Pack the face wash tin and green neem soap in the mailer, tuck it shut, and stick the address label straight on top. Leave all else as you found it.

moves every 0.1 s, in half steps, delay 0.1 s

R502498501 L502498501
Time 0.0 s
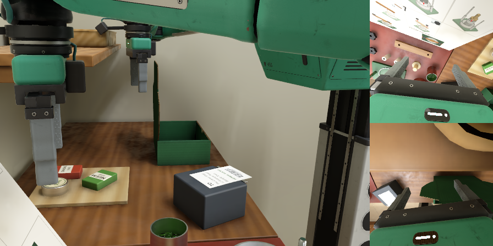C515 R468538469501600500471500596110e471494561 L456543346501600500471501596110e542498311

R507486504498500499500 L511498498
R513468509497498498500 L526498493
R518442509497496498500 L550498485
R521416504495494497500 L572496477
R511398498498498499500 L582498472
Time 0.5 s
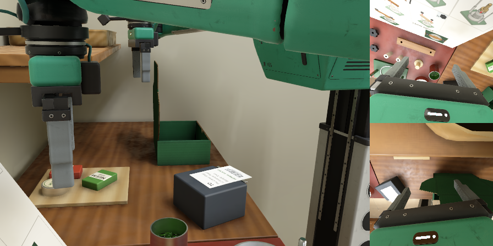C515 R470530470502600498469503595110e471492563 L463543343501600499471501596110e547498308

R497398491502502501500e484432480 L579498473
R487414491503504502500e487418480 L565500477e535498487
R485440497505504503500e495424490 L547500483e541494484
R489466502e499456494 L529498492
Re499482497
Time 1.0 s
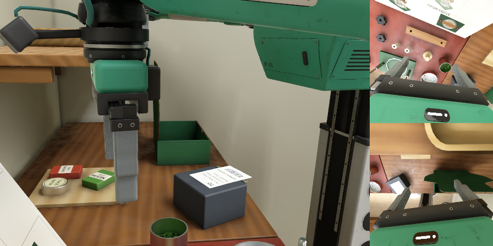C515 R468509468501600500471501596110e469475560 L479543337500600500471501596110e563497301

hold
hold
hold
hold
hold
R505496503 L505496503
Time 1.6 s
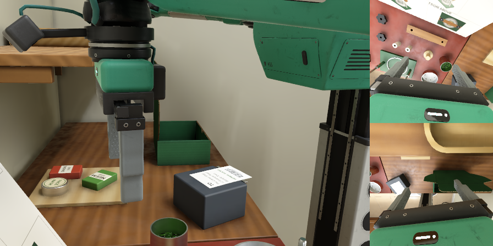C515 R468508469501600500471501596110e469473560 L480543337501600500471501596110e565496300

hold
R503498502
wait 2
B499500499
B493503491
B482508478
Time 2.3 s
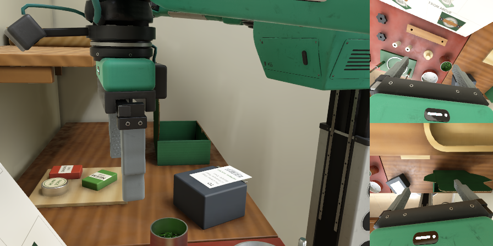C515 R468508469501600500471501596110e469472560 L480543337501600500471501596110e565496300

B469514463
B458519450
B449524439
B444527432
B442528428
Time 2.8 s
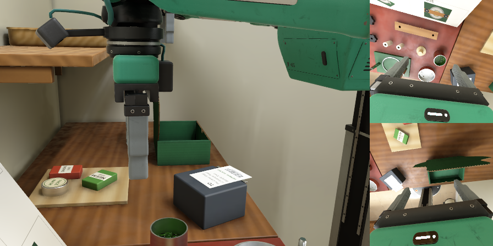C515 R490508484501600499485501599110e503472574 L483542352501600499485501599110e562496302

B443528429
B445527433
B451523441
B460518451
B470513463
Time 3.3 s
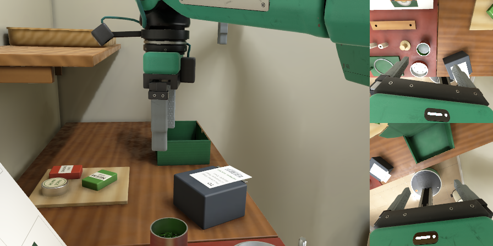C515 R530508501500600499509501600110e564473585 L491542375500600499509501600110e555496308

B482508478
hold
hold
hold
hold
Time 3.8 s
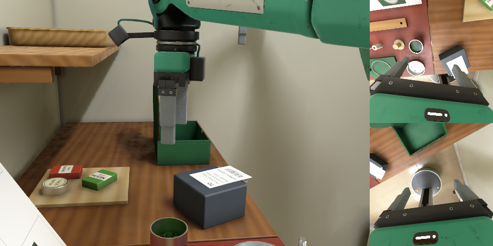C515 R541508504501600499516501599110e583473586 L494543381501600499517501599110e553496311

hold
hold
hold
hold
hold
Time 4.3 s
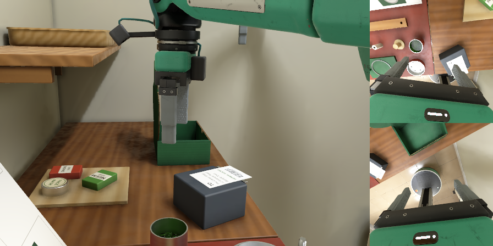C515 R542508504500600499516501599110e583472586 L494542381500600499516501599110e554496310

hold
hold
R504500498498502500500
R505504491494504497500
R508510479487508494500
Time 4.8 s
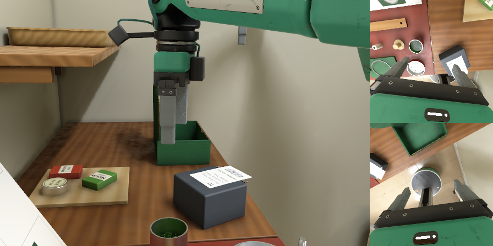C515 R542508504501600499517501599110e583473586 L494543381501600499516501599110e554496310

R512514465479514492500
R517518454471522487500e504522504
R521518442466528482500e504522502
R524516430458534477500e506528505
R525510422453540471500e509540507
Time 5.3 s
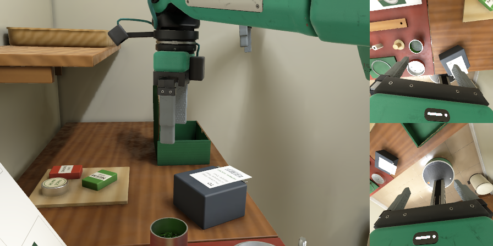C515 R545512494509597478533518593110e583477586 L494543381500600499516501599110e554496310

R524500416450548462500e508540503
R520492414447554454500e511548505
R512478415444560445500e515548506
R501470420443564435500e517554506
R486460430442568425500e520556504
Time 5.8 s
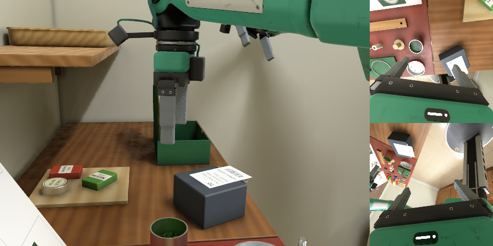C515 R549512472519572433577531556110e586487588 L494543381501600499516501599110e554496310

R470456444443570417500e524556505
R452456462444570411500e527552507
R434464480444570405500
R419478501445568401500
R409494522445568399500
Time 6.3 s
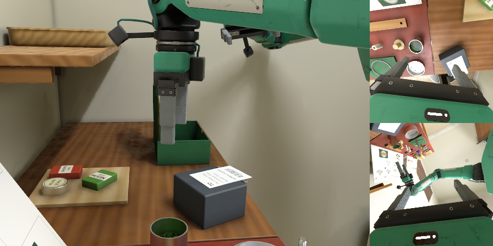C515 R539502460500520402596473495110e592500590 L494543381501600499516501599110e554496310

R405516540445566397500
R407538556447564401500
R412560567448562404500
R423576574450560410500
R439588578455558416500
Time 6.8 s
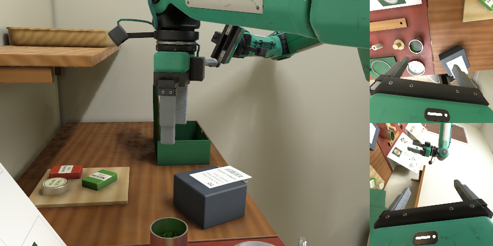C515 R515508470449497414528405487110e600510591 L494543381501600499516501599110e554496310

R455596577458554423500e530528501
R471596575463550431500e526520501
R484592567468546442500e520518500
R496584558475540451500e518516500
R501572548480532460500e514514500
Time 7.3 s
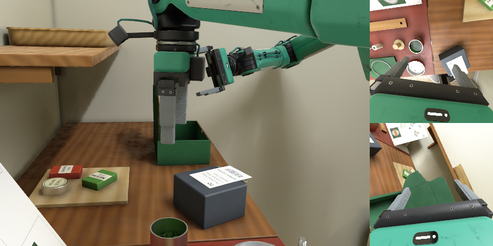C515 R504532489419516444466409524110e609518592 L494543381501600499516501599110e554496310

R506556539485526468500e510510499
R507540527490520479500e506506501
R504522515495512489500
R504508504498504496500
hold
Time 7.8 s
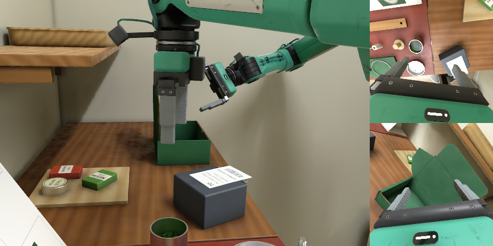C515 R505545498414530459452424543110e612520592 L494543381501600499516501599110e554496310

R502498500
hold
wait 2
R494496515503502492460 L491508507501500506479
R484494532508502485460 L478518518502502514500
R470490555515502476460 L462532530503504525500
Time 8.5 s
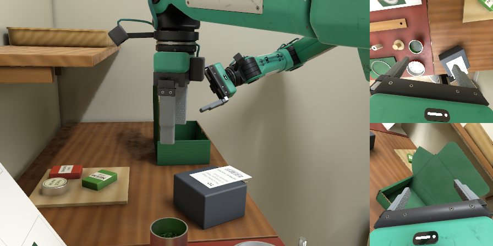C515 R504546499415533460450425544099e611519592 L493543382499600500516501599099e553497310

R460488572518502468460 L449544541502504532500
R452482585518500464476 L438554547504504537500
R451478591516496462500 L430556552506506537500
R453474593512492461500 L430556552504506535500
R456472588508490465500e476456495 L432554551505504531500
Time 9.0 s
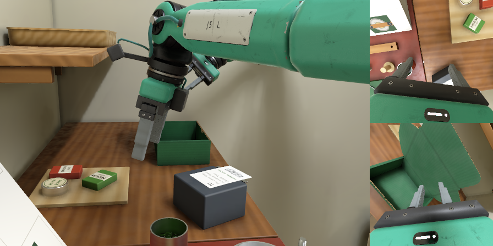C515 R495544516425557466434434535035e603494597 L481554391476597503519502598089e550504316

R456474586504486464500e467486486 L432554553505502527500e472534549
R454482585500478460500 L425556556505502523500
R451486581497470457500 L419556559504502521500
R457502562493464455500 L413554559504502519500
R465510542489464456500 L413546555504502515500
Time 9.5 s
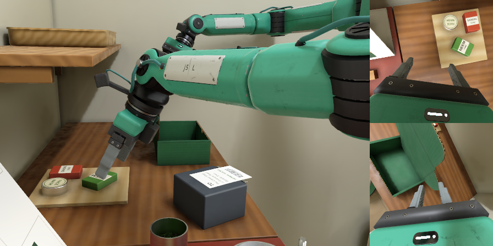C515 R481538541459582459409463518035e592487592 L460570407453588508522503597089e543513329

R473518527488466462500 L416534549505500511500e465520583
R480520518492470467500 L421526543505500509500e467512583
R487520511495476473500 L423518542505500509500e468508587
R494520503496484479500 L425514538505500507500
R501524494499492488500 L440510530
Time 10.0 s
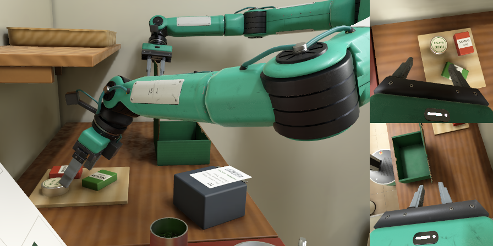C515 R473542549498584445400493494035e566489571 L440580419446584511523502597089e535518350

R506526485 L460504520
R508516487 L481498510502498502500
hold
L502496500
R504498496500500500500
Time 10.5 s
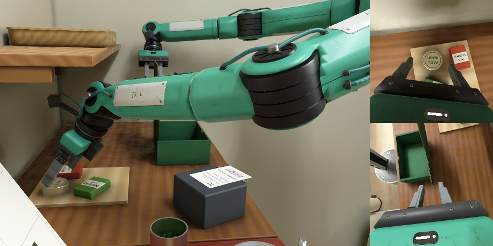C515 R473547548507583444401500488035e562491564 L428582425444582513522500598089e532519361

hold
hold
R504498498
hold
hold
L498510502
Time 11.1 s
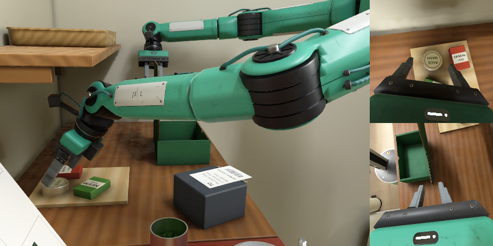C515 R473547548507583444401501488035e561491564 L428582425444582513522500598089e532519361

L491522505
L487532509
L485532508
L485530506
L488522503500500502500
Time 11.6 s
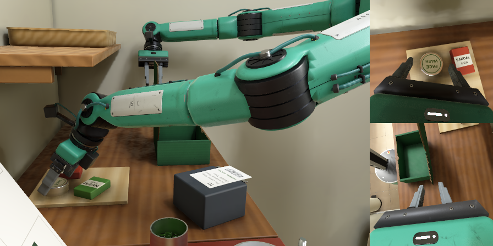C515 R473547548507583444401501488035e561491564 L424589427444582513522500598089e531521368

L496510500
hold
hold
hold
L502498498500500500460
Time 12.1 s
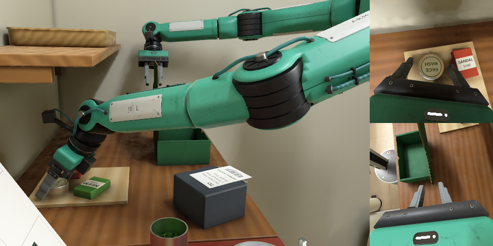C515 R473547548507583444401501488035e561491564 L423591427444582513522500598089e531522372

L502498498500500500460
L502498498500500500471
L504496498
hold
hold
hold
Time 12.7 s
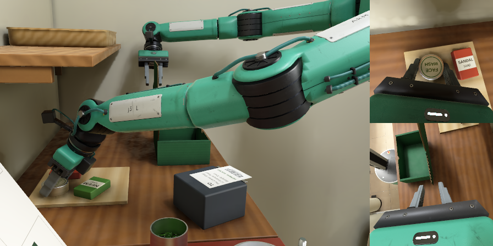C515 R473547548507583444401501488035e561491564 L423591427444582513522500598057e531522372

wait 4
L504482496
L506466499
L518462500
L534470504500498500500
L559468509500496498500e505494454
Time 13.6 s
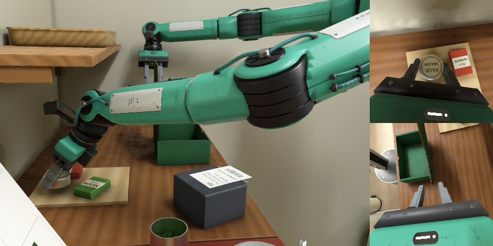C515 R473547548507583444401501488035e561491564 L425586427444582512522500598057e531520368

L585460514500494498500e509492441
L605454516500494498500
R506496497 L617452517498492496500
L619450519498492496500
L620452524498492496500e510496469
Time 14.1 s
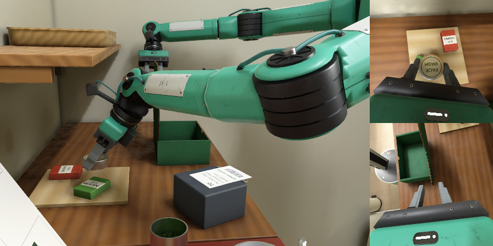C515 R473547547507583444401501488035e562491564 L449575431444583509516501599057e535519352

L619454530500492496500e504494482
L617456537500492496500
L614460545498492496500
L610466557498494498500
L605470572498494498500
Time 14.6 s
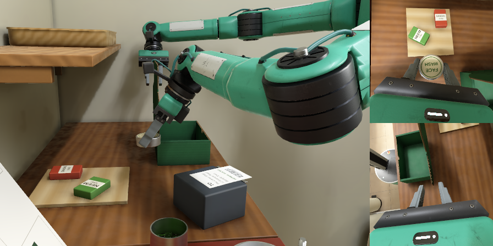C515 R473547547507583444401501488035e562491564 L478564440446584504509501600057e536519347

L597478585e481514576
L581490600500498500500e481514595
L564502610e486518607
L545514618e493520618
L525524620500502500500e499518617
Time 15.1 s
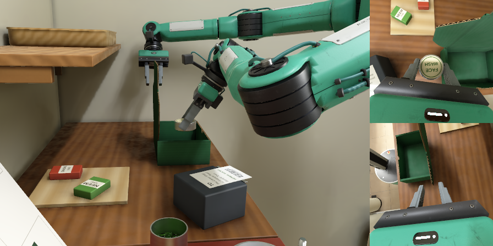C515 R473547548507583444401501488035e562491564 L499561465446584503506501600057e533524367

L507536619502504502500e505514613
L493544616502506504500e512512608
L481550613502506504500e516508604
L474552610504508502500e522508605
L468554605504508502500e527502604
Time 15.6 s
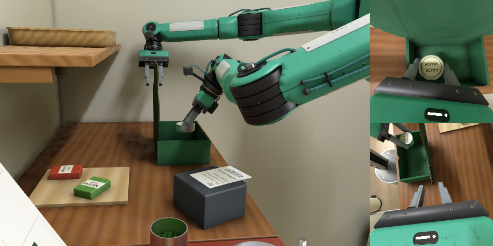C515 R473547548507583444401500488035e562491564 L498573496444583504510501600057e535527397

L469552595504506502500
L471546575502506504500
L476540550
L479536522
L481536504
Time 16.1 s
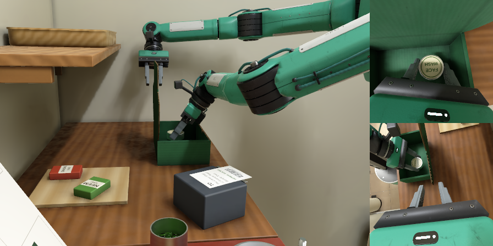C515 R473547548507583444401500488035e562491564 L491585516443582507514501599057e542527420

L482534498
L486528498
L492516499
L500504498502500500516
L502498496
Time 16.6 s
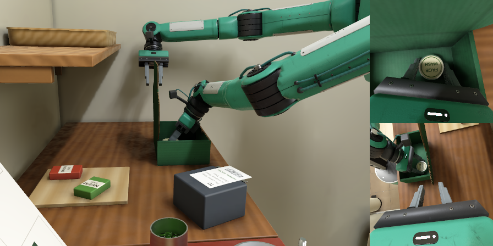C515 R473547548507583444401500488035e562491564 L488593517443582508514500599057e545529424

hold
hold
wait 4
L500498496
hold
hold
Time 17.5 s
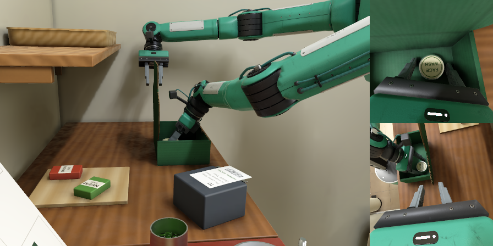C515 R473547548507583444401501488035e562491564 L488593517443582508514500599073e545529424

hold
L502478498
L502458496e486480496
L502444496
L503442492
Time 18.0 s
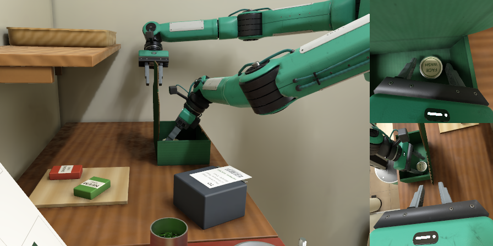C515 R473547548507583444401501488035e562491564 L488589517443582508514500599073e544528423

L508450479498502498500
L515456457498504498500
L524460428496506496500
L533460407496508496532e467500404
L534464393495510493500e468496390
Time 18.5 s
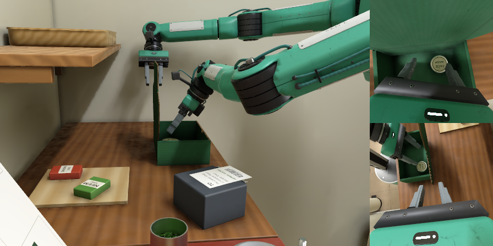C515 R473547548507583444401501488035e562491564 L491576506445583509518501598073e538526411

L533466385495510493500e475494386
L525474382495508491500e485494386
L518480379495508491500e493494384
L504490376495508493500e499494381
L494498377497508494500e505490382
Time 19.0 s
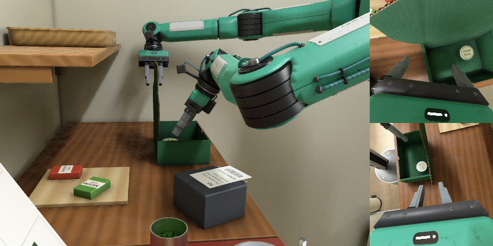C515 R473547548507583444401501488035e562491564 L497569476451587510526504596105e532524381

L477506381499508494500e513488387
L462512387499508494500e518486397
L443518397498508496500e518484415
L426520407500506496500e516484433
L412520420500506496500e511486453
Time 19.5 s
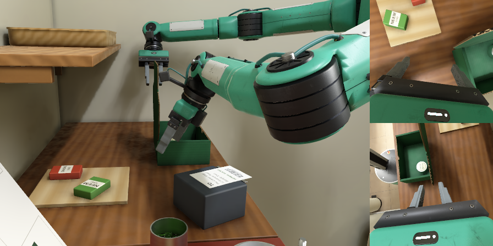C515 R473547547507583444401501488035e562491564 L487572448456589512533504594105e535521353

L408522427500506496500e505488470
L403522435502506498500e499490488
L402522441502504498500e496492500
L409520450502504498500e492494513
L420516459
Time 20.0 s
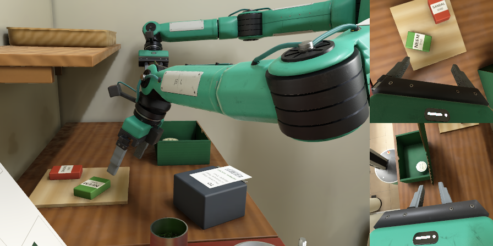C515 R473547547507583444401501488035e562491564 L464578432460590515538501593105e537518345

L439512471502502500500
L458510479
L477504487500502500500
hold
hold
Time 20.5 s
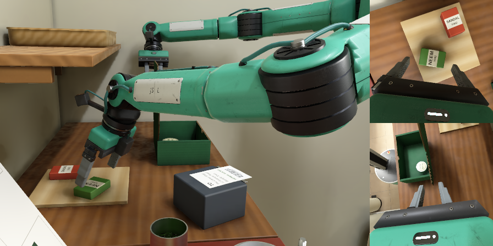C515 R473547547507583444401501488035e562491564 L449581425461591517540500592105e535517348

hold
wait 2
L502498502
hold
L504498502
hold
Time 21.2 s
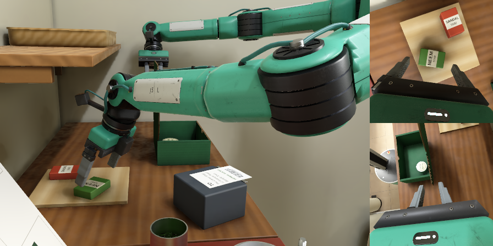C515 R473547547507583444401501488035e562491564 L449581425461591517540500592105e535517348

hold
L502498498
L500506500
L496518504
L491528507
L487534507
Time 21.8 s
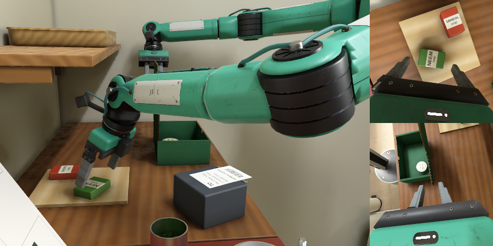C515 R473547547507583444401501488035e562491564 L449583426461591517540500592105e535518350

L487534505500498500500
L491528505
L494518503
hold
hold
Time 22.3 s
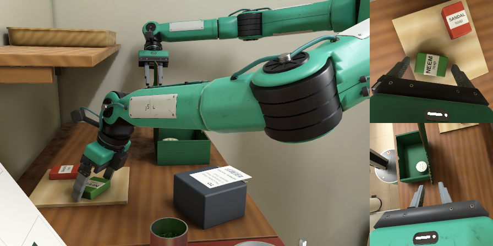C515 R473547547507583444401501488035e562491564 L446591427461591517539500592105e535521355

hold
L502498498500500500460
L502498498500500500460
L502498498500500500466
hold
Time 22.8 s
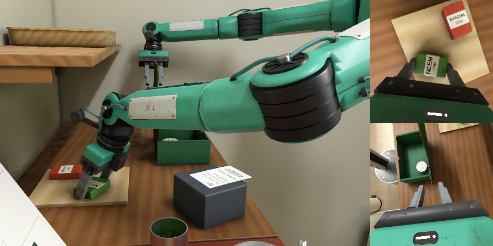C515 R473547547507583444401501488035e562491564 L446592427461591517539500592074e535522356

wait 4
L502482498
L504468500
L516464504500502500500e495484491
L531472510498506500500e497486488
L554472518498510502500
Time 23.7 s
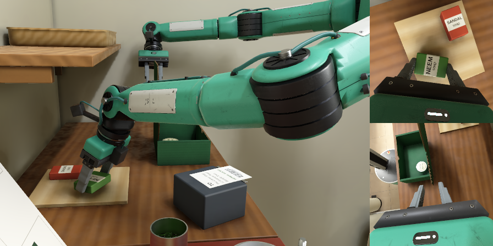C515 R473547547507583444401501488035e562491564 L447587428461591517540500592074e534520354

L578468525496514502500
L599464533494518499500
L610460539492520499500
L614460543492522499500e502488484
L611460549494522499500e496488496
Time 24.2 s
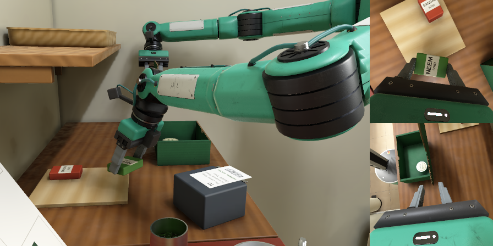C515 R473547547507583444401501488035e562491564 L467579435462591517551505586074e536518345

L606460560494522499500e490492515
L597458571494520499500e484494532
L585458584496518498500e476494554
L576460595498518498500e472494569
L563460606498518498500
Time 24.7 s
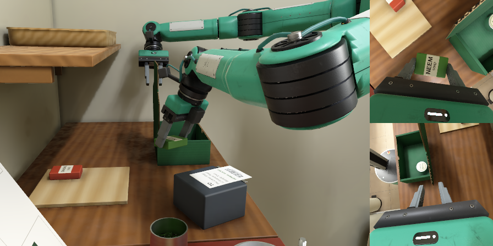C515 R473547547507583444401501488035e562491564 L492568451466592520566509575074e534515349

L550464610500516500500
L538478613502514500500
L526494610504514498500
L510520594506512499500e497512582
L494546574508510499500e505520561
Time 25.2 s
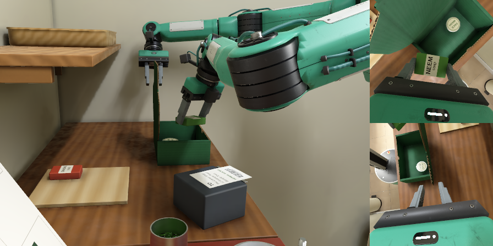C515 R473547548507583444401501488035e562491564 L504562480470592524576508565074e528515373

L478572554510506497500
L469586541510504497500
L469588529508504499500
L473574525508502501500
L480556518
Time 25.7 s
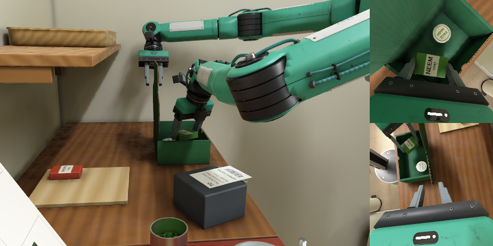C515 R473547548507583444401501488035e562491564 L499580495474591532580501560074e532524386

L487544513502500500500
L491536507
L493528505
L496514502
L500504500500500500515
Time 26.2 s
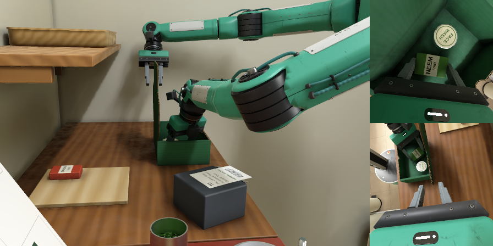C515 R473547548507583444401501488035e562491564 L495592499475591534580500560074e535529391

hold
hold
hold
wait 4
L500498496e498494502
hold
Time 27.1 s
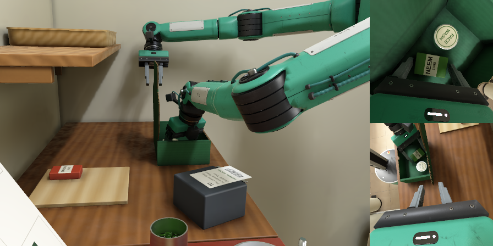C515 R473547548507583444401501488035e562491564 L495593500475591534580500560089e535529392

L500496496
hold
hold
L505478494
L507456493
L510434487
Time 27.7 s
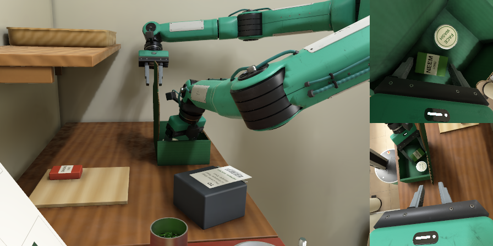C515 R473547548507583444401501488035e562491564 L495590499475591534580500560089e534528391

L513426477500504502460
L517416458496510502460e477456457
L521414440492516503460
L520408428492522503476
L515404421492524501500
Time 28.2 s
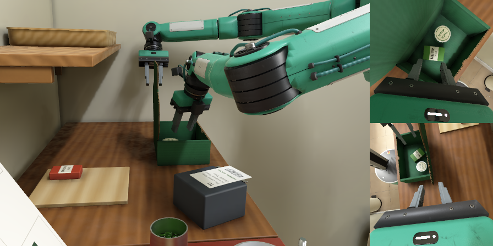C515 R473547548507583444401501488035e562491564 L499570489475591533585504553036e529519381

L507400418494526499500
L499400421496526500500
L478406427498528498500
L459412435498530496500
L441432449501530494500
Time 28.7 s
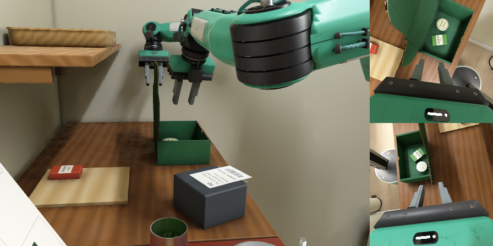C515 R473547548507583444401501488035e562491564 L497546470484593534595505531035e527505362

L435452467503528492500
L446474480503522494500e493480509
L463492490500514496500
L482508500
L495518506500502500500
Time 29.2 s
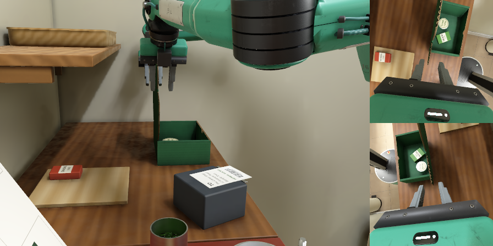C515 R473547548507583444401501488035e562491564 L484538463496593537599500512035e526499358

L501516506
hold
hold
hold
R504510484 L500516502
R503524472500500500497 L499532506500498500497
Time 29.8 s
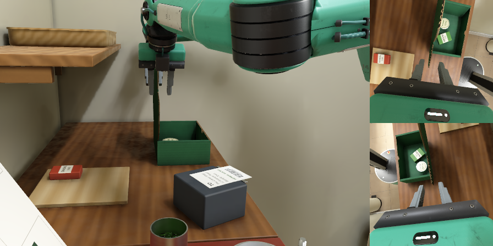C515 R473547548507583444401501488035e562491564 L483540465496593537599500512035e526500360

R504536466 L499546510
R506538466 L496546514500500500497
R506536468502498502497 L498542514
R507528475 L501534512500500502497
R506516485500500500497 L501520506500498502500
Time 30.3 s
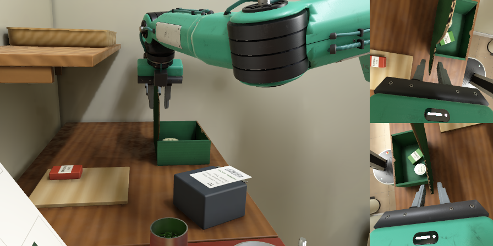C515 R473556540507583445401500488029e562496564 L482551468496593537599499512029e526505364

L502506500500498500497
R502496496500500500497 L502498498
L502496498500500500497
R504496498500500500497
L502498498500500500497
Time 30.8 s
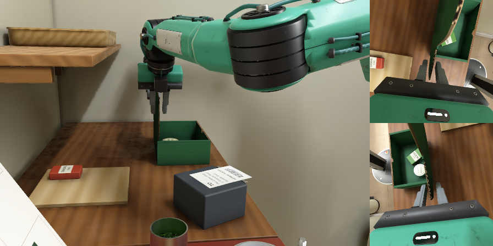C515 R473558539507583445401500487023e562497563 L482554469495593537599500513020e527507365

R504496498500500500497
L502498498500500500497
R502496496500500500497
R502496496 L502498498500500500497
R502496496500500500497
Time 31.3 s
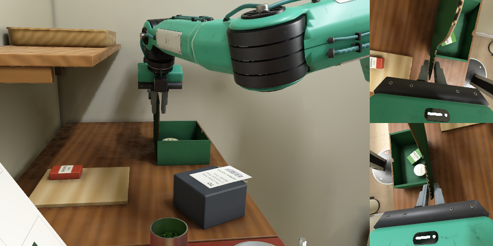C515 R473558539508583445401501487014e562497563 L482554469495593537599500513014e527507365

L502498498500500500497
R504496496500500502497
L502498498502500500497
R504498498500502500497
R506498499500510500500e503496506 L506498499500490500500
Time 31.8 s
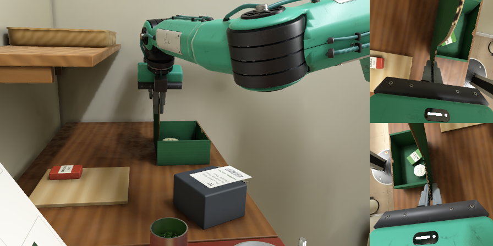C515 R473558538507583444401500487007e562497564 L482554469496593537599500513002e527507365

R510498499500520500500 L508498499500480500500
R514496500500528500500 L512498501502474500500
R516498500498530500500 L512498501502470500508
R516496498498534502500 L512498501502466500500e500500500
R517496496496536502500 L512498501502462500500e500500502
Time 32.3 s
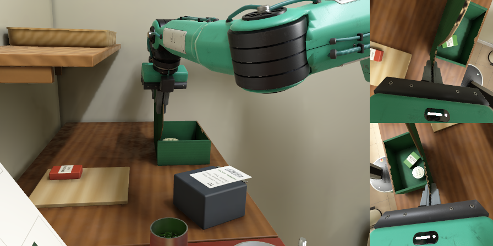C515 R475558538497583444400500505002e569496573 L484554469489593535595500530002e527507364

R517496494496538502500 L512498503500462498500e499500508
R517496494496540500500 L512498503500460498500
R517496492494540501500 L511498505500462498500
R515498492494538501500 L511500505500462500500
R515496490494538501500e530494523 L511500507500460498500
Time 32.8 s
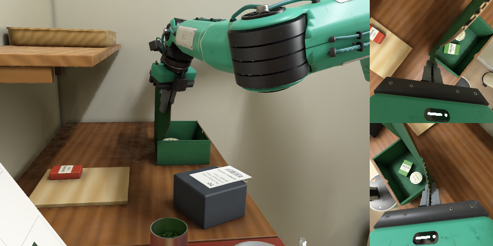C515 R479558538478582448408500539002e582496584 L486554470477593529580501560003e527507365

R513496487494538501500e528488521 L511500507500460498500
R513496487494538503500e526490519 L509500507500462498500
R514496485494538503500e524486517 L509500507502462498500
R514496483496538504500e517486512 L509500509502462498500
R512496483496538504500e515490510 L507500509500462498500
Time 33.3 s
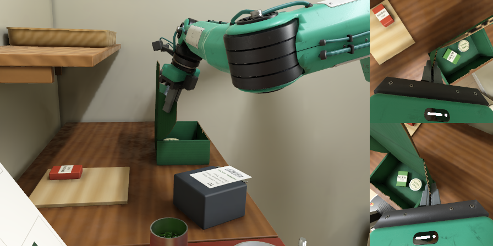C515 R482558536459580457427500568002e590492590 L488554472468593520554501584003e526508370

R510496483494536503500e506490505 L507498511500462498500
R510498483493536505500 L505500511502462498500
R508496481495536506500 L505500511502462498500
R508496479495536506500 L505498511502462498500
R508498479495536506500 L505498513502464498500
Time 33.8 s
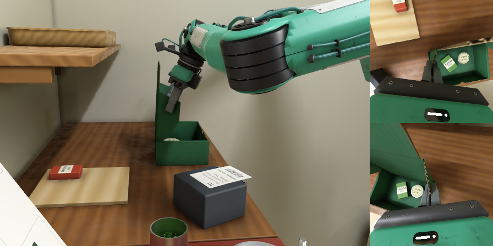C515 R484558534444578473455499589002e593488592 L489554475463593507521501598003e526510379

R508500479495536506500 L503498512502464498500
R506498479495536508500 L503498512502464500500e501500542
R506500479497534512500 L505498513502466502500e501498540
R510502481496528522500 L511500511501472510500
R516506484495520530500 L519504510500480518500
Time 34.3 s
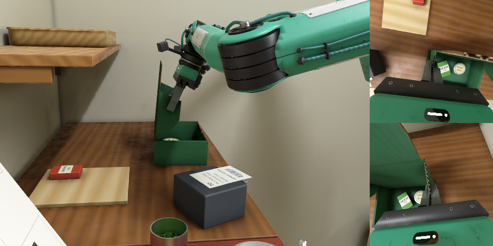C515 R485558531435575491486500599002e592493591 L489554477462592495490501599003e527511389

R521510490494508536500 L529510509497492528500
R523514495496500540500 L533512508496500534508
R525518495496496540500 L534516506494504536500
R525522497498496540500 L532520506494504538500
R523524496498494540500e547564497 L530522505494504538500e506510521
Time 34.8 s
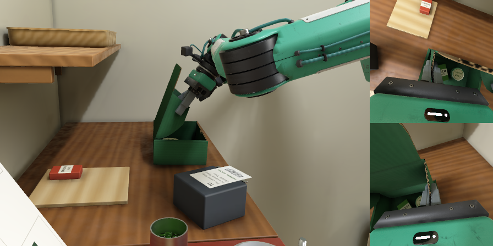C515 R490561530414551497499503600002e602507593 L495557479440579488477497597004e528514392

R521526496498494538500 L528522505492504537500e505506523
R517522496498494534500 L524518503492506533500
R515520496501494528500 L520516502493506527500
R512516497505492523500 L514514500492510521500
R510512499508488517500 L510510499488514515500
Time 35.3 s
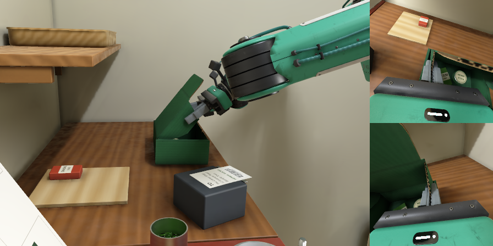C515 R494566530403524494495505600002e613522592 L501562480420558486480496598004e530517396

R506508501511484513500 L508506497487516509500
R504506500511484509500 L506504497487516507500
R504504498
hold
hold
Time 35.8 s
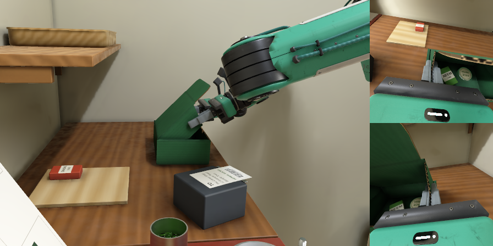C515 R495568531402512485485498599002e617525591 L503565479413549490490503599003e529516396

L500498502498502500513
hold
hold
hold
L502496498
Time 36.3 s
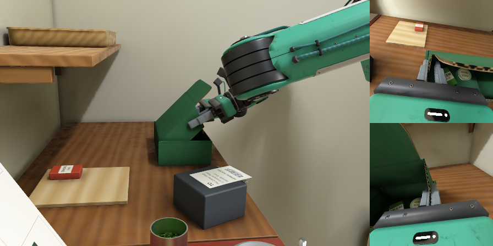C515 R495569531402513485484498599002e617525591 L503565479413549490491504600016e529516396

L518488500
L534478502500502500500e499494508
R502498500 L546470503500506498500e497488508
L548466505500510496500e494484499
L534464506499524488500
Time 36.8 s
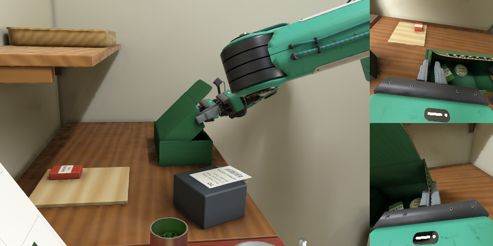C515 R495569531402513484484497599002e617525591 L509561480413549492493504600016e529515397

L520464504498538480540
L508464503499548476540
L506464503501552474540e481448419
L504460504501552474529e483444416
L501458508501552474500e489444420
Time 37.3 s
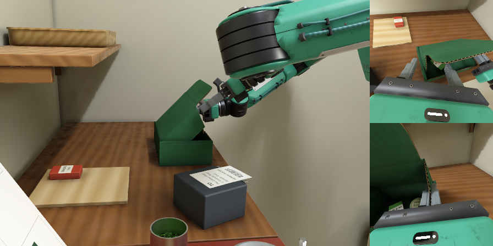C515 R495569531402513484484497599002e617524591 L514552482425563519527503596069e525506384

L497456512499554476500
L494452513499554476500
L492448517501554476500
L485440524501554476500
L476440532500554478500
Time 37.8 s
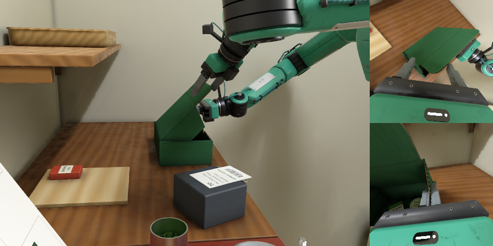C515 R495569531402513484484497599002e618525591 L513540486461578549571492570079e523492367

L465444540502554482500
L450460551504552484500
L435482557504550486500
L431504559503546490500
L435518555503538494500
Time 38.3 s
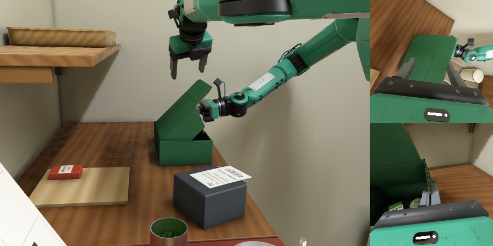C515 R495569531402513484484497599002e618525591 L500531499499581559593479530079e522486373

L451522543502526498500
L467520528502518498500
L483520510
L496522502
L502516496500500502500e502504504
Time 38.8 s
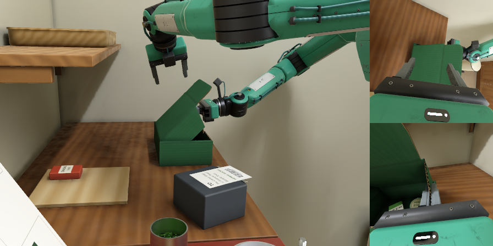C515 R495569531402513484484497599002e617524591 L490537507513580559596475512079e523494390

hold
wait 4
R500498498
hold
hold
L515502496500500504500
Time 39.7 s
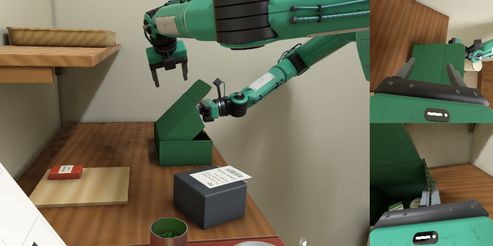C515 R495569531402513484484497599002e617524591 L490538507512580559596476512079e523494390

L527508495499498506500
L535510492499498508500
L537512490499498508500
L539512492499498508500
L537512492499498508500
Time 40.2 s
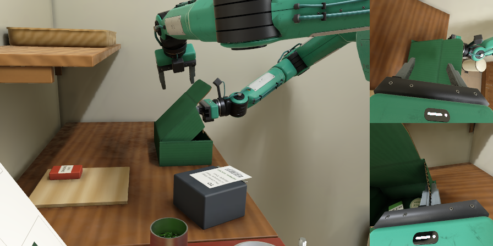C515 R495569531402513484484497599002e617524591 L496540506508581558597481514079e522494385

L531516495
L526520499e500504500
L524522501
R500496498 L526522501
L526526501
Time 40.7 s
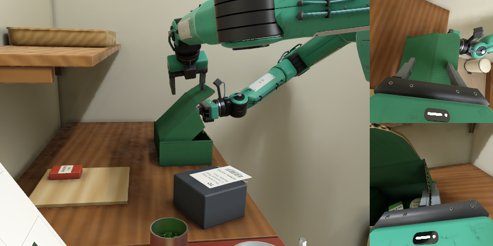C515 R495569531402512484484497599002e618525591 L503545506504581558598485515079e522494383

L520528500
L510532499
L500534498
L492534495
L485530494500500500500
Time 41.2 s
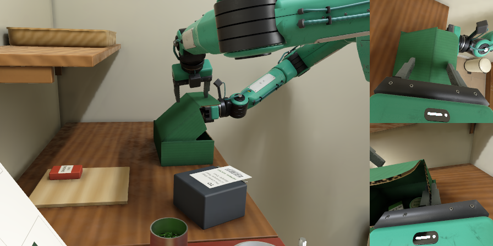C515 R495569531402511483483497599002e618525591 L506551507505581559598484514080e523498383

L483524494500500498500
L483522492498500498500
L483524492498500496500
L483524494498498496500
L481526494498498496500
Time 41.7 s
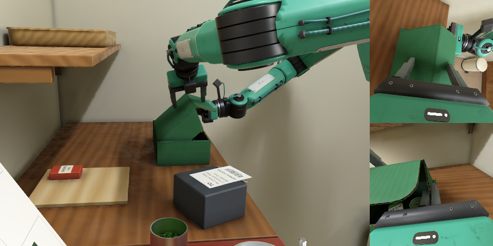C515 R495570531402512485485497599002e617526591 L504555506510580560597478513082e524502384

L479526492498498496500
L479528492499496494500
L477528491499496494500
R509494495500494498490 L485524494499498492500
L489520495499498492487
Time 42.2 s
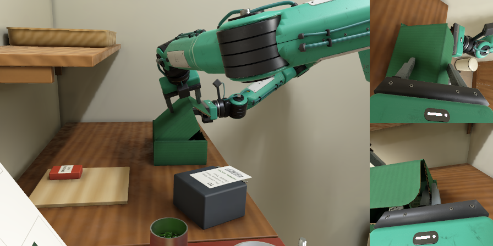C515 R494570532402512487486497599003e617526591 L501557506517577561594469513080e525507385

L491522493
L494520495
R505490492 L496520496
Le501502512
hold
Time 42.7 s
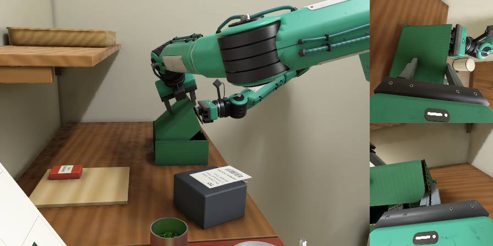C515 R495570532402513487486497599002e617526591 L499559506520576562593465513068e526509386

hold
hold
R500498498500500500500
hold
hold
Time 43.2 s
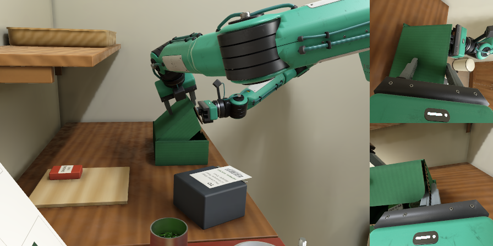C515 R495570532402512487487497599002e617526590 L499559506520576562593465513068e525508386

hold
R500498498500500500500
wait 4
R500498498500500500512
hold
L500516496
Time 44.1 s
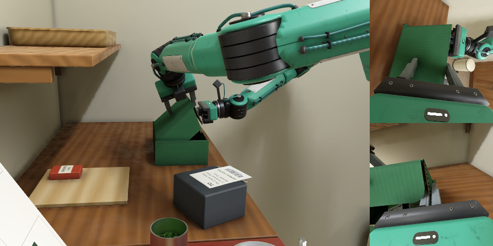C515 R495570533401512488488498599013e617526590 L499559505520576562593465513069e525508386

hold
R513494493502496498500
R535486494502492498500
R557482498
R572482502
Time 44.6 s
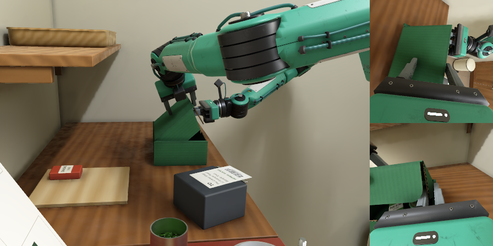C515 R497570532402513485485497599013e619525592 L499559505520576562593465513072e525508386

R569482510 L498520498496498504500
R556484518e540466523 L500526498495498511500
R534486538e532464520 L502530498496498518504
R518486556e530462519 L506530499496498520500
R505488563 L510526497496498520500
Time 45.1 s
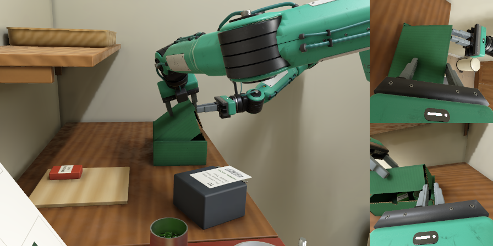C515 R511566537402513484484497599014e630517597 L500561505515578560595472513068e525507385

R498490554 L510526499496500520500
R498494536 L510526499496500520500
L510524497496500518500
L508522497496500518500
L508524497496500520500
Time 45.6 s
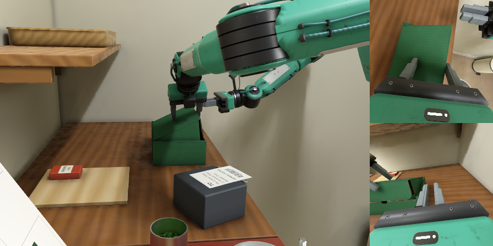C515 R511564549402513484484497599014e635511600 L502566506498581558599492514068e524504384

R500498498 L506522499496500520500
L506520499496500516500e499492512
L504514498497500510500e499492510
Le501502506
L506504497498500500532
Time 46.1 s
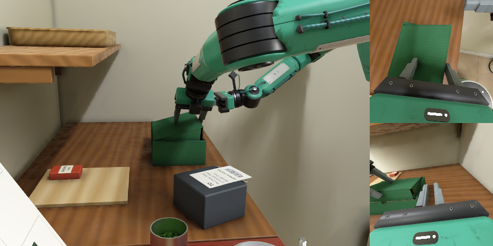C515 R511564549402513484484497599014e634511600 L503571506484582556599509515068e524502385

L512506497
L516510500
L516508500
L516512500
L512518499
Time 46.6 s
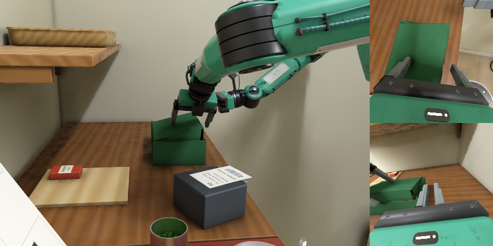C515 R511564549402513484484497599014e634511600 L506572506484582555598510515100e524503385

L508520499
L508520499
L506520499
L506520499
L504516498
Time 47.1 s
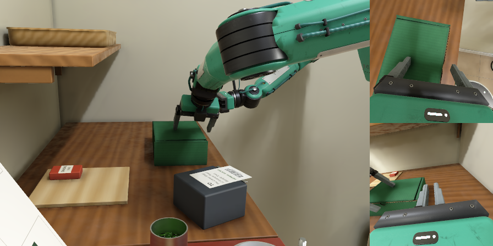C515 R511564549402513484484497599014e634511600 L507576506484582555598510515100e525506386

hold
hold
hold
hold
hold
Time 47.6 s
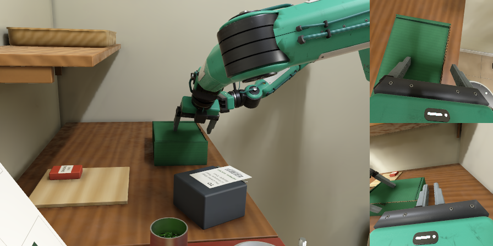C515 R511564549402513484484497599014e634511600 L507577506482581555598511515100e525507386

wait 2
R504498480508496503520 L504492498
R509498459516492504500 L504474498e494478501
R516498429523486507500 L498456498498502496500e492468503
R523496406531482508500 L489450495494502495460
R529500385539480508500 L470450495485500494460
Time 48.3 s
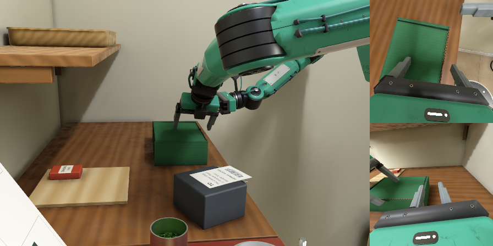C515 R513564542403512480479487597034e633513599 L507573506484582555599509514100e524503386

R530502373541478509500e464530484 L448450494473500491460
R531502369541478511500e456530481 L428444494463502488460
R531502371541478511500e450532478 L421442491459502487460
R533504369541478509500e445534474 L428444492463502488470
R533504371542480507500e439534469 L443452492469500490500
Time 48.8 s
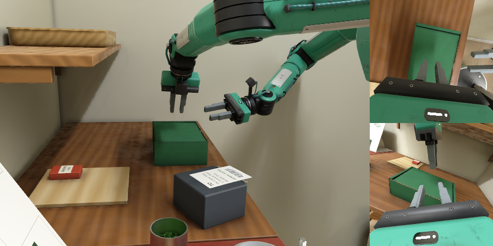C515 R520565510407514467464452580034e624520595 L492560505492594532599504511011e523491399

R535502369541480509500e432534462 L459462491477500493500
R535504369541480509500e425534455 L473474493484500496500
R537504369544480507500e415530448 L487488494492500499500
R536502373545480507500e408524441
R540500374547478507500e401520430
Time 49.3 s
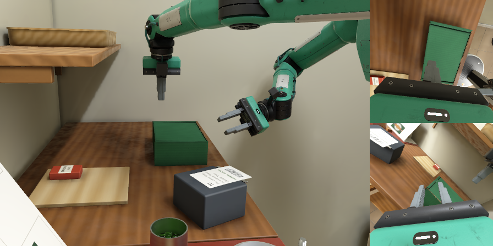C515 R528566477412522457457425550034e606529585 L482552504499599514599499510000e527485414

R540500374549478510500e396518420
R542498374551476510500e394512406
R544498378551476508500e393506393
R539498390547480507500e403500393
R533500405542482507500
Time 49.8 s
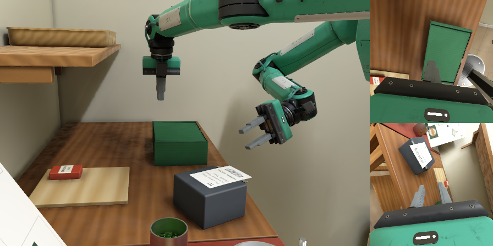C515 R538566448419534453457410509034e579534562 L482552504499599514599500511000e527485414

R520500428530486505500
R510502449520492502500
R495506469510496501500
R484510480
R487508490
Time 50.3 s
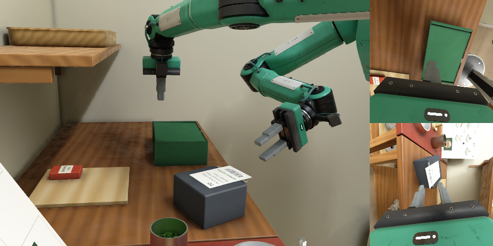C515 R542567428423544454462410477034e566534543 L482552504498599514599500511000e527485414

hold
R502498498
hold
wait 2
R491504495
R479510490500500498500
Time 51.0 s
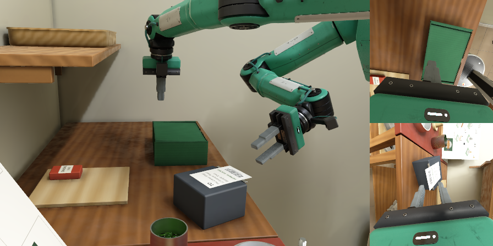C515 R541568426423544454462410477034e566534542 L482552504498599514599500511000e527485414

R474514485e489492489
R472516483e489494487
R472518483500502498500e492498485
R472516485e493500487
R476512485e493498487
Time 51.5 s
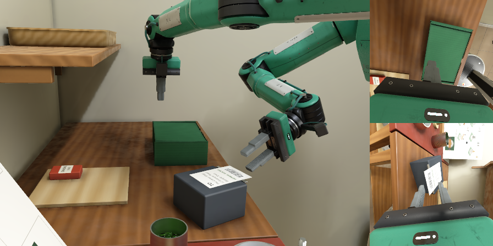C515 R534572423423545454461411477034e564533539 L482552504498599514599500511000e527485414

R479510488
R489506491
R498500496500500500466
R502496500
R502494500
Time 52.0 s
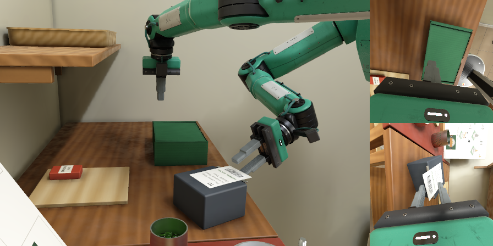C515 R529575421424546455460411477022e563533536 L482552504498599514599500511000e527485414

R500496498
hold
hold
hold
R506484501
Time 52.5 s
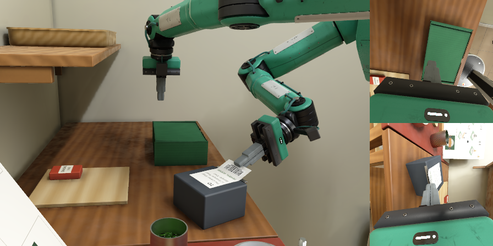C515 R529574421423545454461411478000e563533537 L482552504498599514599500511000e527485414

R510462503
R513440506
R515430508e481464510
R513432506
R511440507
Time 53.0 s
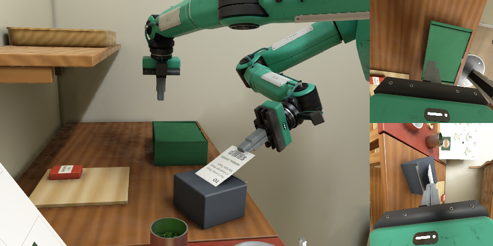C515 R531563422423546454460411478000e561529538 L482552504498599514599500511000e527485414

R502460514500502502500
R495478528500504502500
R486492553500508504500
R477498578497512506500e527486567
R469502601497514508500
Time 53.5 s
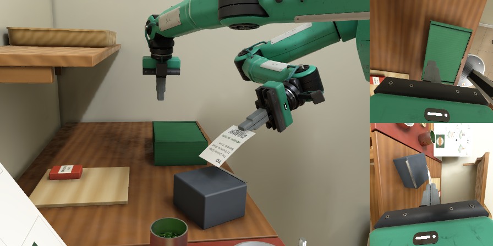C515 R530554429422544457461410479000e561524544 L482552504498599514599500511000e527485414

R463502615497516508500
R462504621497518510500e558484593
R462504623497520510500e559480587
R462504623499520510500e561478581
R462502621499518508500e564476576
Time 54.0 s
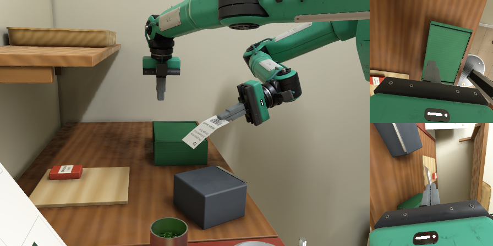C515 R522555455414538466465408486000e574520567 L482552504498599514599500511000e527485414

R462502621497518508500e567478568
R462502621497520510500e566480562
R463504619497520510500e559480551 L502498496
R465502613499518508500
R472502591499514506500
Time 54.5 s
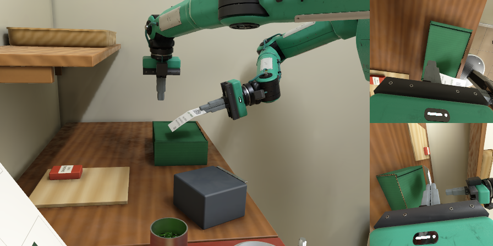C515 R511557490406530483471405495000e591514584 L482552504498599514599500511000e527485414

R478504568499510506500
R490512537500506504500
R496518516500504502500
R500512500
hold
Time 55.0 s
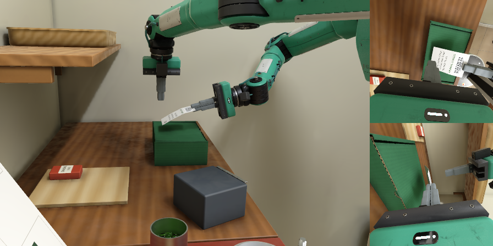C515 R506560506404526490474403498000e598513589 L482552504498599514599500511000e527485414

hold
hold
hold
R498508496
R493516493 L502500496
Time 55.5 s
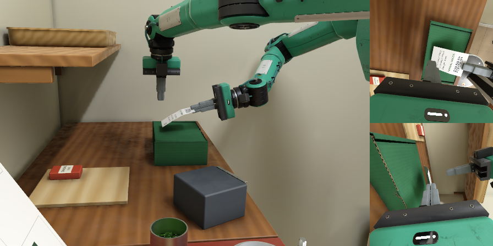C515 R506560506404526490474403498000e598513589 L482552504498599514599500511000e527485414

R491522493 L507514495
R492524495e487508490 L511532493
R498524496 L515550490
R506524497 L515560490
R512526499 L515564490498500500500
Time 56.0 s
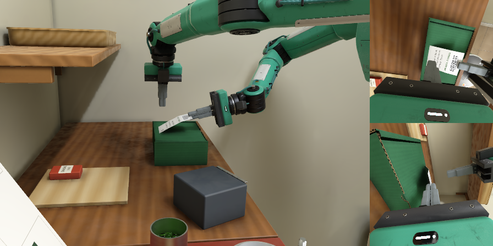C515 R504566505404526490474403498000e596516587 L483558503498599514599500510000e527488413

R514524500 L513562493
R514522500 L509552495
R512520499 L502538496e509520513
R508514497 L502528496
R504504496500500500513 L502520496
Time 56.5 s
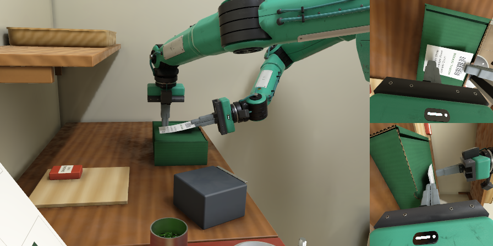C515 R506573505404526490474403498000e598520586 L485573502499599513599500510000e528497413

R500494498 L502518498
R500492498 L502514498
L502512498
hold
R500498500
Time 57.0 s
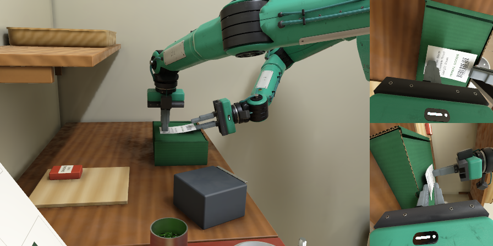C515 R507573505404526490474403498013e598520586 L485576502498599513599500511000e529498415

hold
hold
R500498498
R502498498
R516494500
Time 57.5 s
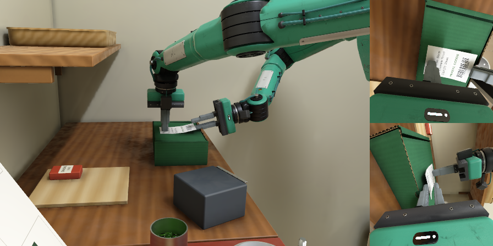C515 R507573505404526490474403498013e598520586 L485576502498599513599500511000e529498415

R532490502
R546486503
R550488504500498498500e524488517
R542500507500492496500e524482519
R529512507503486494487
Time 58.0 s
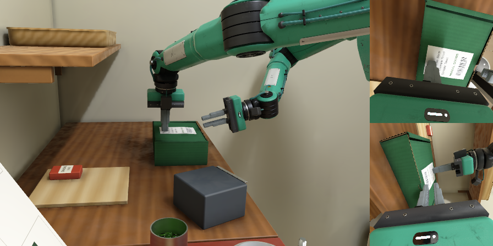C515 R516570506404527489473404497013e603518589 L485576502498599513599500510000e529498415

R519528510503478490500
R513538512504472486500
R507542513504468484500
R503542510504470484500
R494532503503478488500
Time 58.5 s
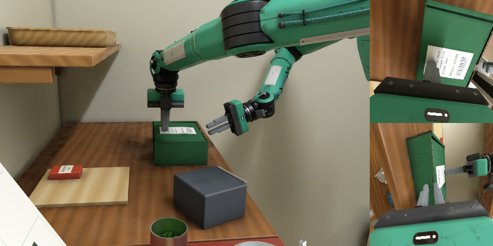C515 R520579510412537470465407488011e610512594 L485576502498599513599500510000e529499415

R484518496503488494500
R477510489500494498500
R475508487
R483506490
hold
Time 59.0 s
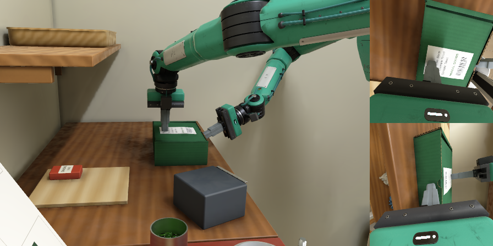C515 R516584509416540463463409484000e607512594 L485576502499599513599500510000e529499415

hold
L506510499
L516508500
L528508501
L540508502
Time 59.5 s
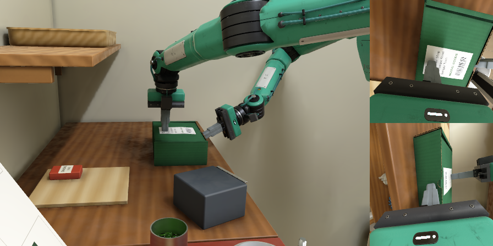C515 R515584508416540463463408484000e607512593 L486576502498599513599501511000e529498414

L542506503
L546504503
L546504503
L542502503
L538502502
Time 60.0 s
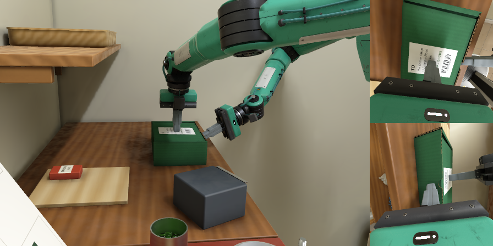C515 R515584508416540463463409484000e607512593 L495577503498599513599501510000e527498410

L540502502
L542504503
L540504502
L540504502
L532504502
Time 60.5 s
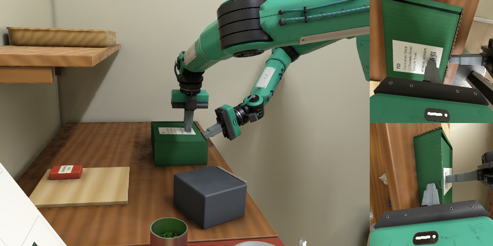C515 R515584508417541463463409484000e607512593 L505577504498599513599501510000e527498409

L526502501
L518502500
hold
hold
R513488506e503486506 L502486496
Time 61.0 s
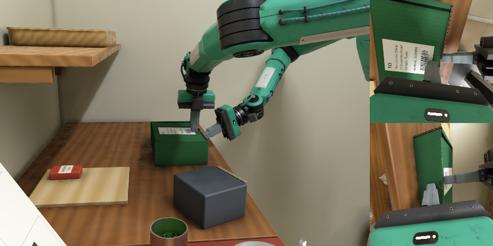C515 R515584508417541463463409484000e607512593 L509577504498599513599501510000e527498408

R525478513e515476514 L503470492
R524468521e526472519 L502446482
R519462524 L503432474500498500540
R524460533 L504428468500500500540
R534462542500500500540 L504428464500500500540e488458460
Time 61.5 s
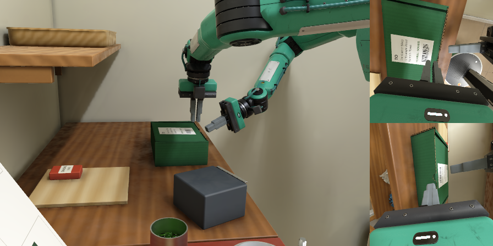C515 R520577513417541463463409484000e611507597 L509566501498599513599501511017e525493404

R541466549500500500540 L504432462500500498540e490460463
R543468549500500500540 L504438462500500498540e492468463
R538476540500500500540 L503452470500500500540e495476471
R527484525500500500540 L504468478500500500524e498486484
R513492512500500500540 L503482488e499490492
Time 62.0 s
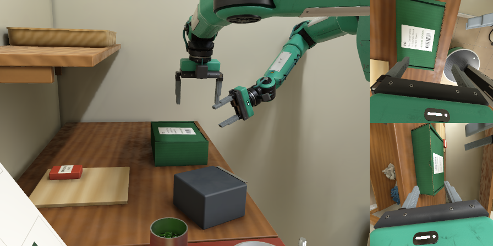C515 R529570525417541463462409484073e628498603 L510551493498599513599500511110e522483394

R504496502502500500528 Le500500502
hold
hold
hold
hold
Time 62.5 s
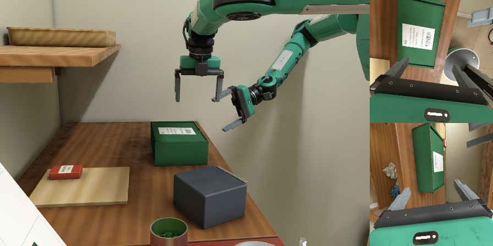C515 R530569526417541463462409484109e630496603 L510550492499599513599500511110e522482392

hold
hold
hold
hold
hold
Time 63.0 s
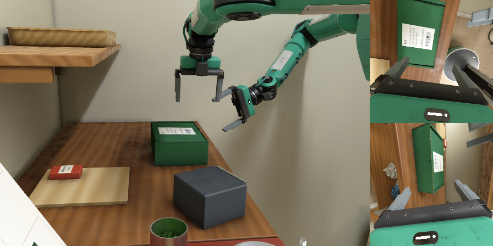C515 R530569526417541463462409484109e630496603 L510550492499599513599500511110e522482392

hold
hold
hold
hold
hold
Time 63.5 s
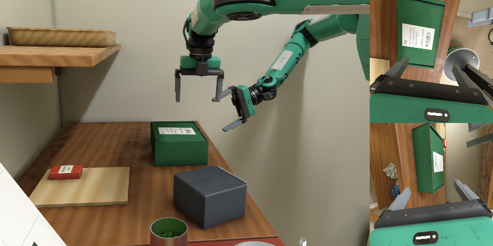C515 R530569526417541463462409484109e630496603 L510550492499599513599500511110e522482392

done
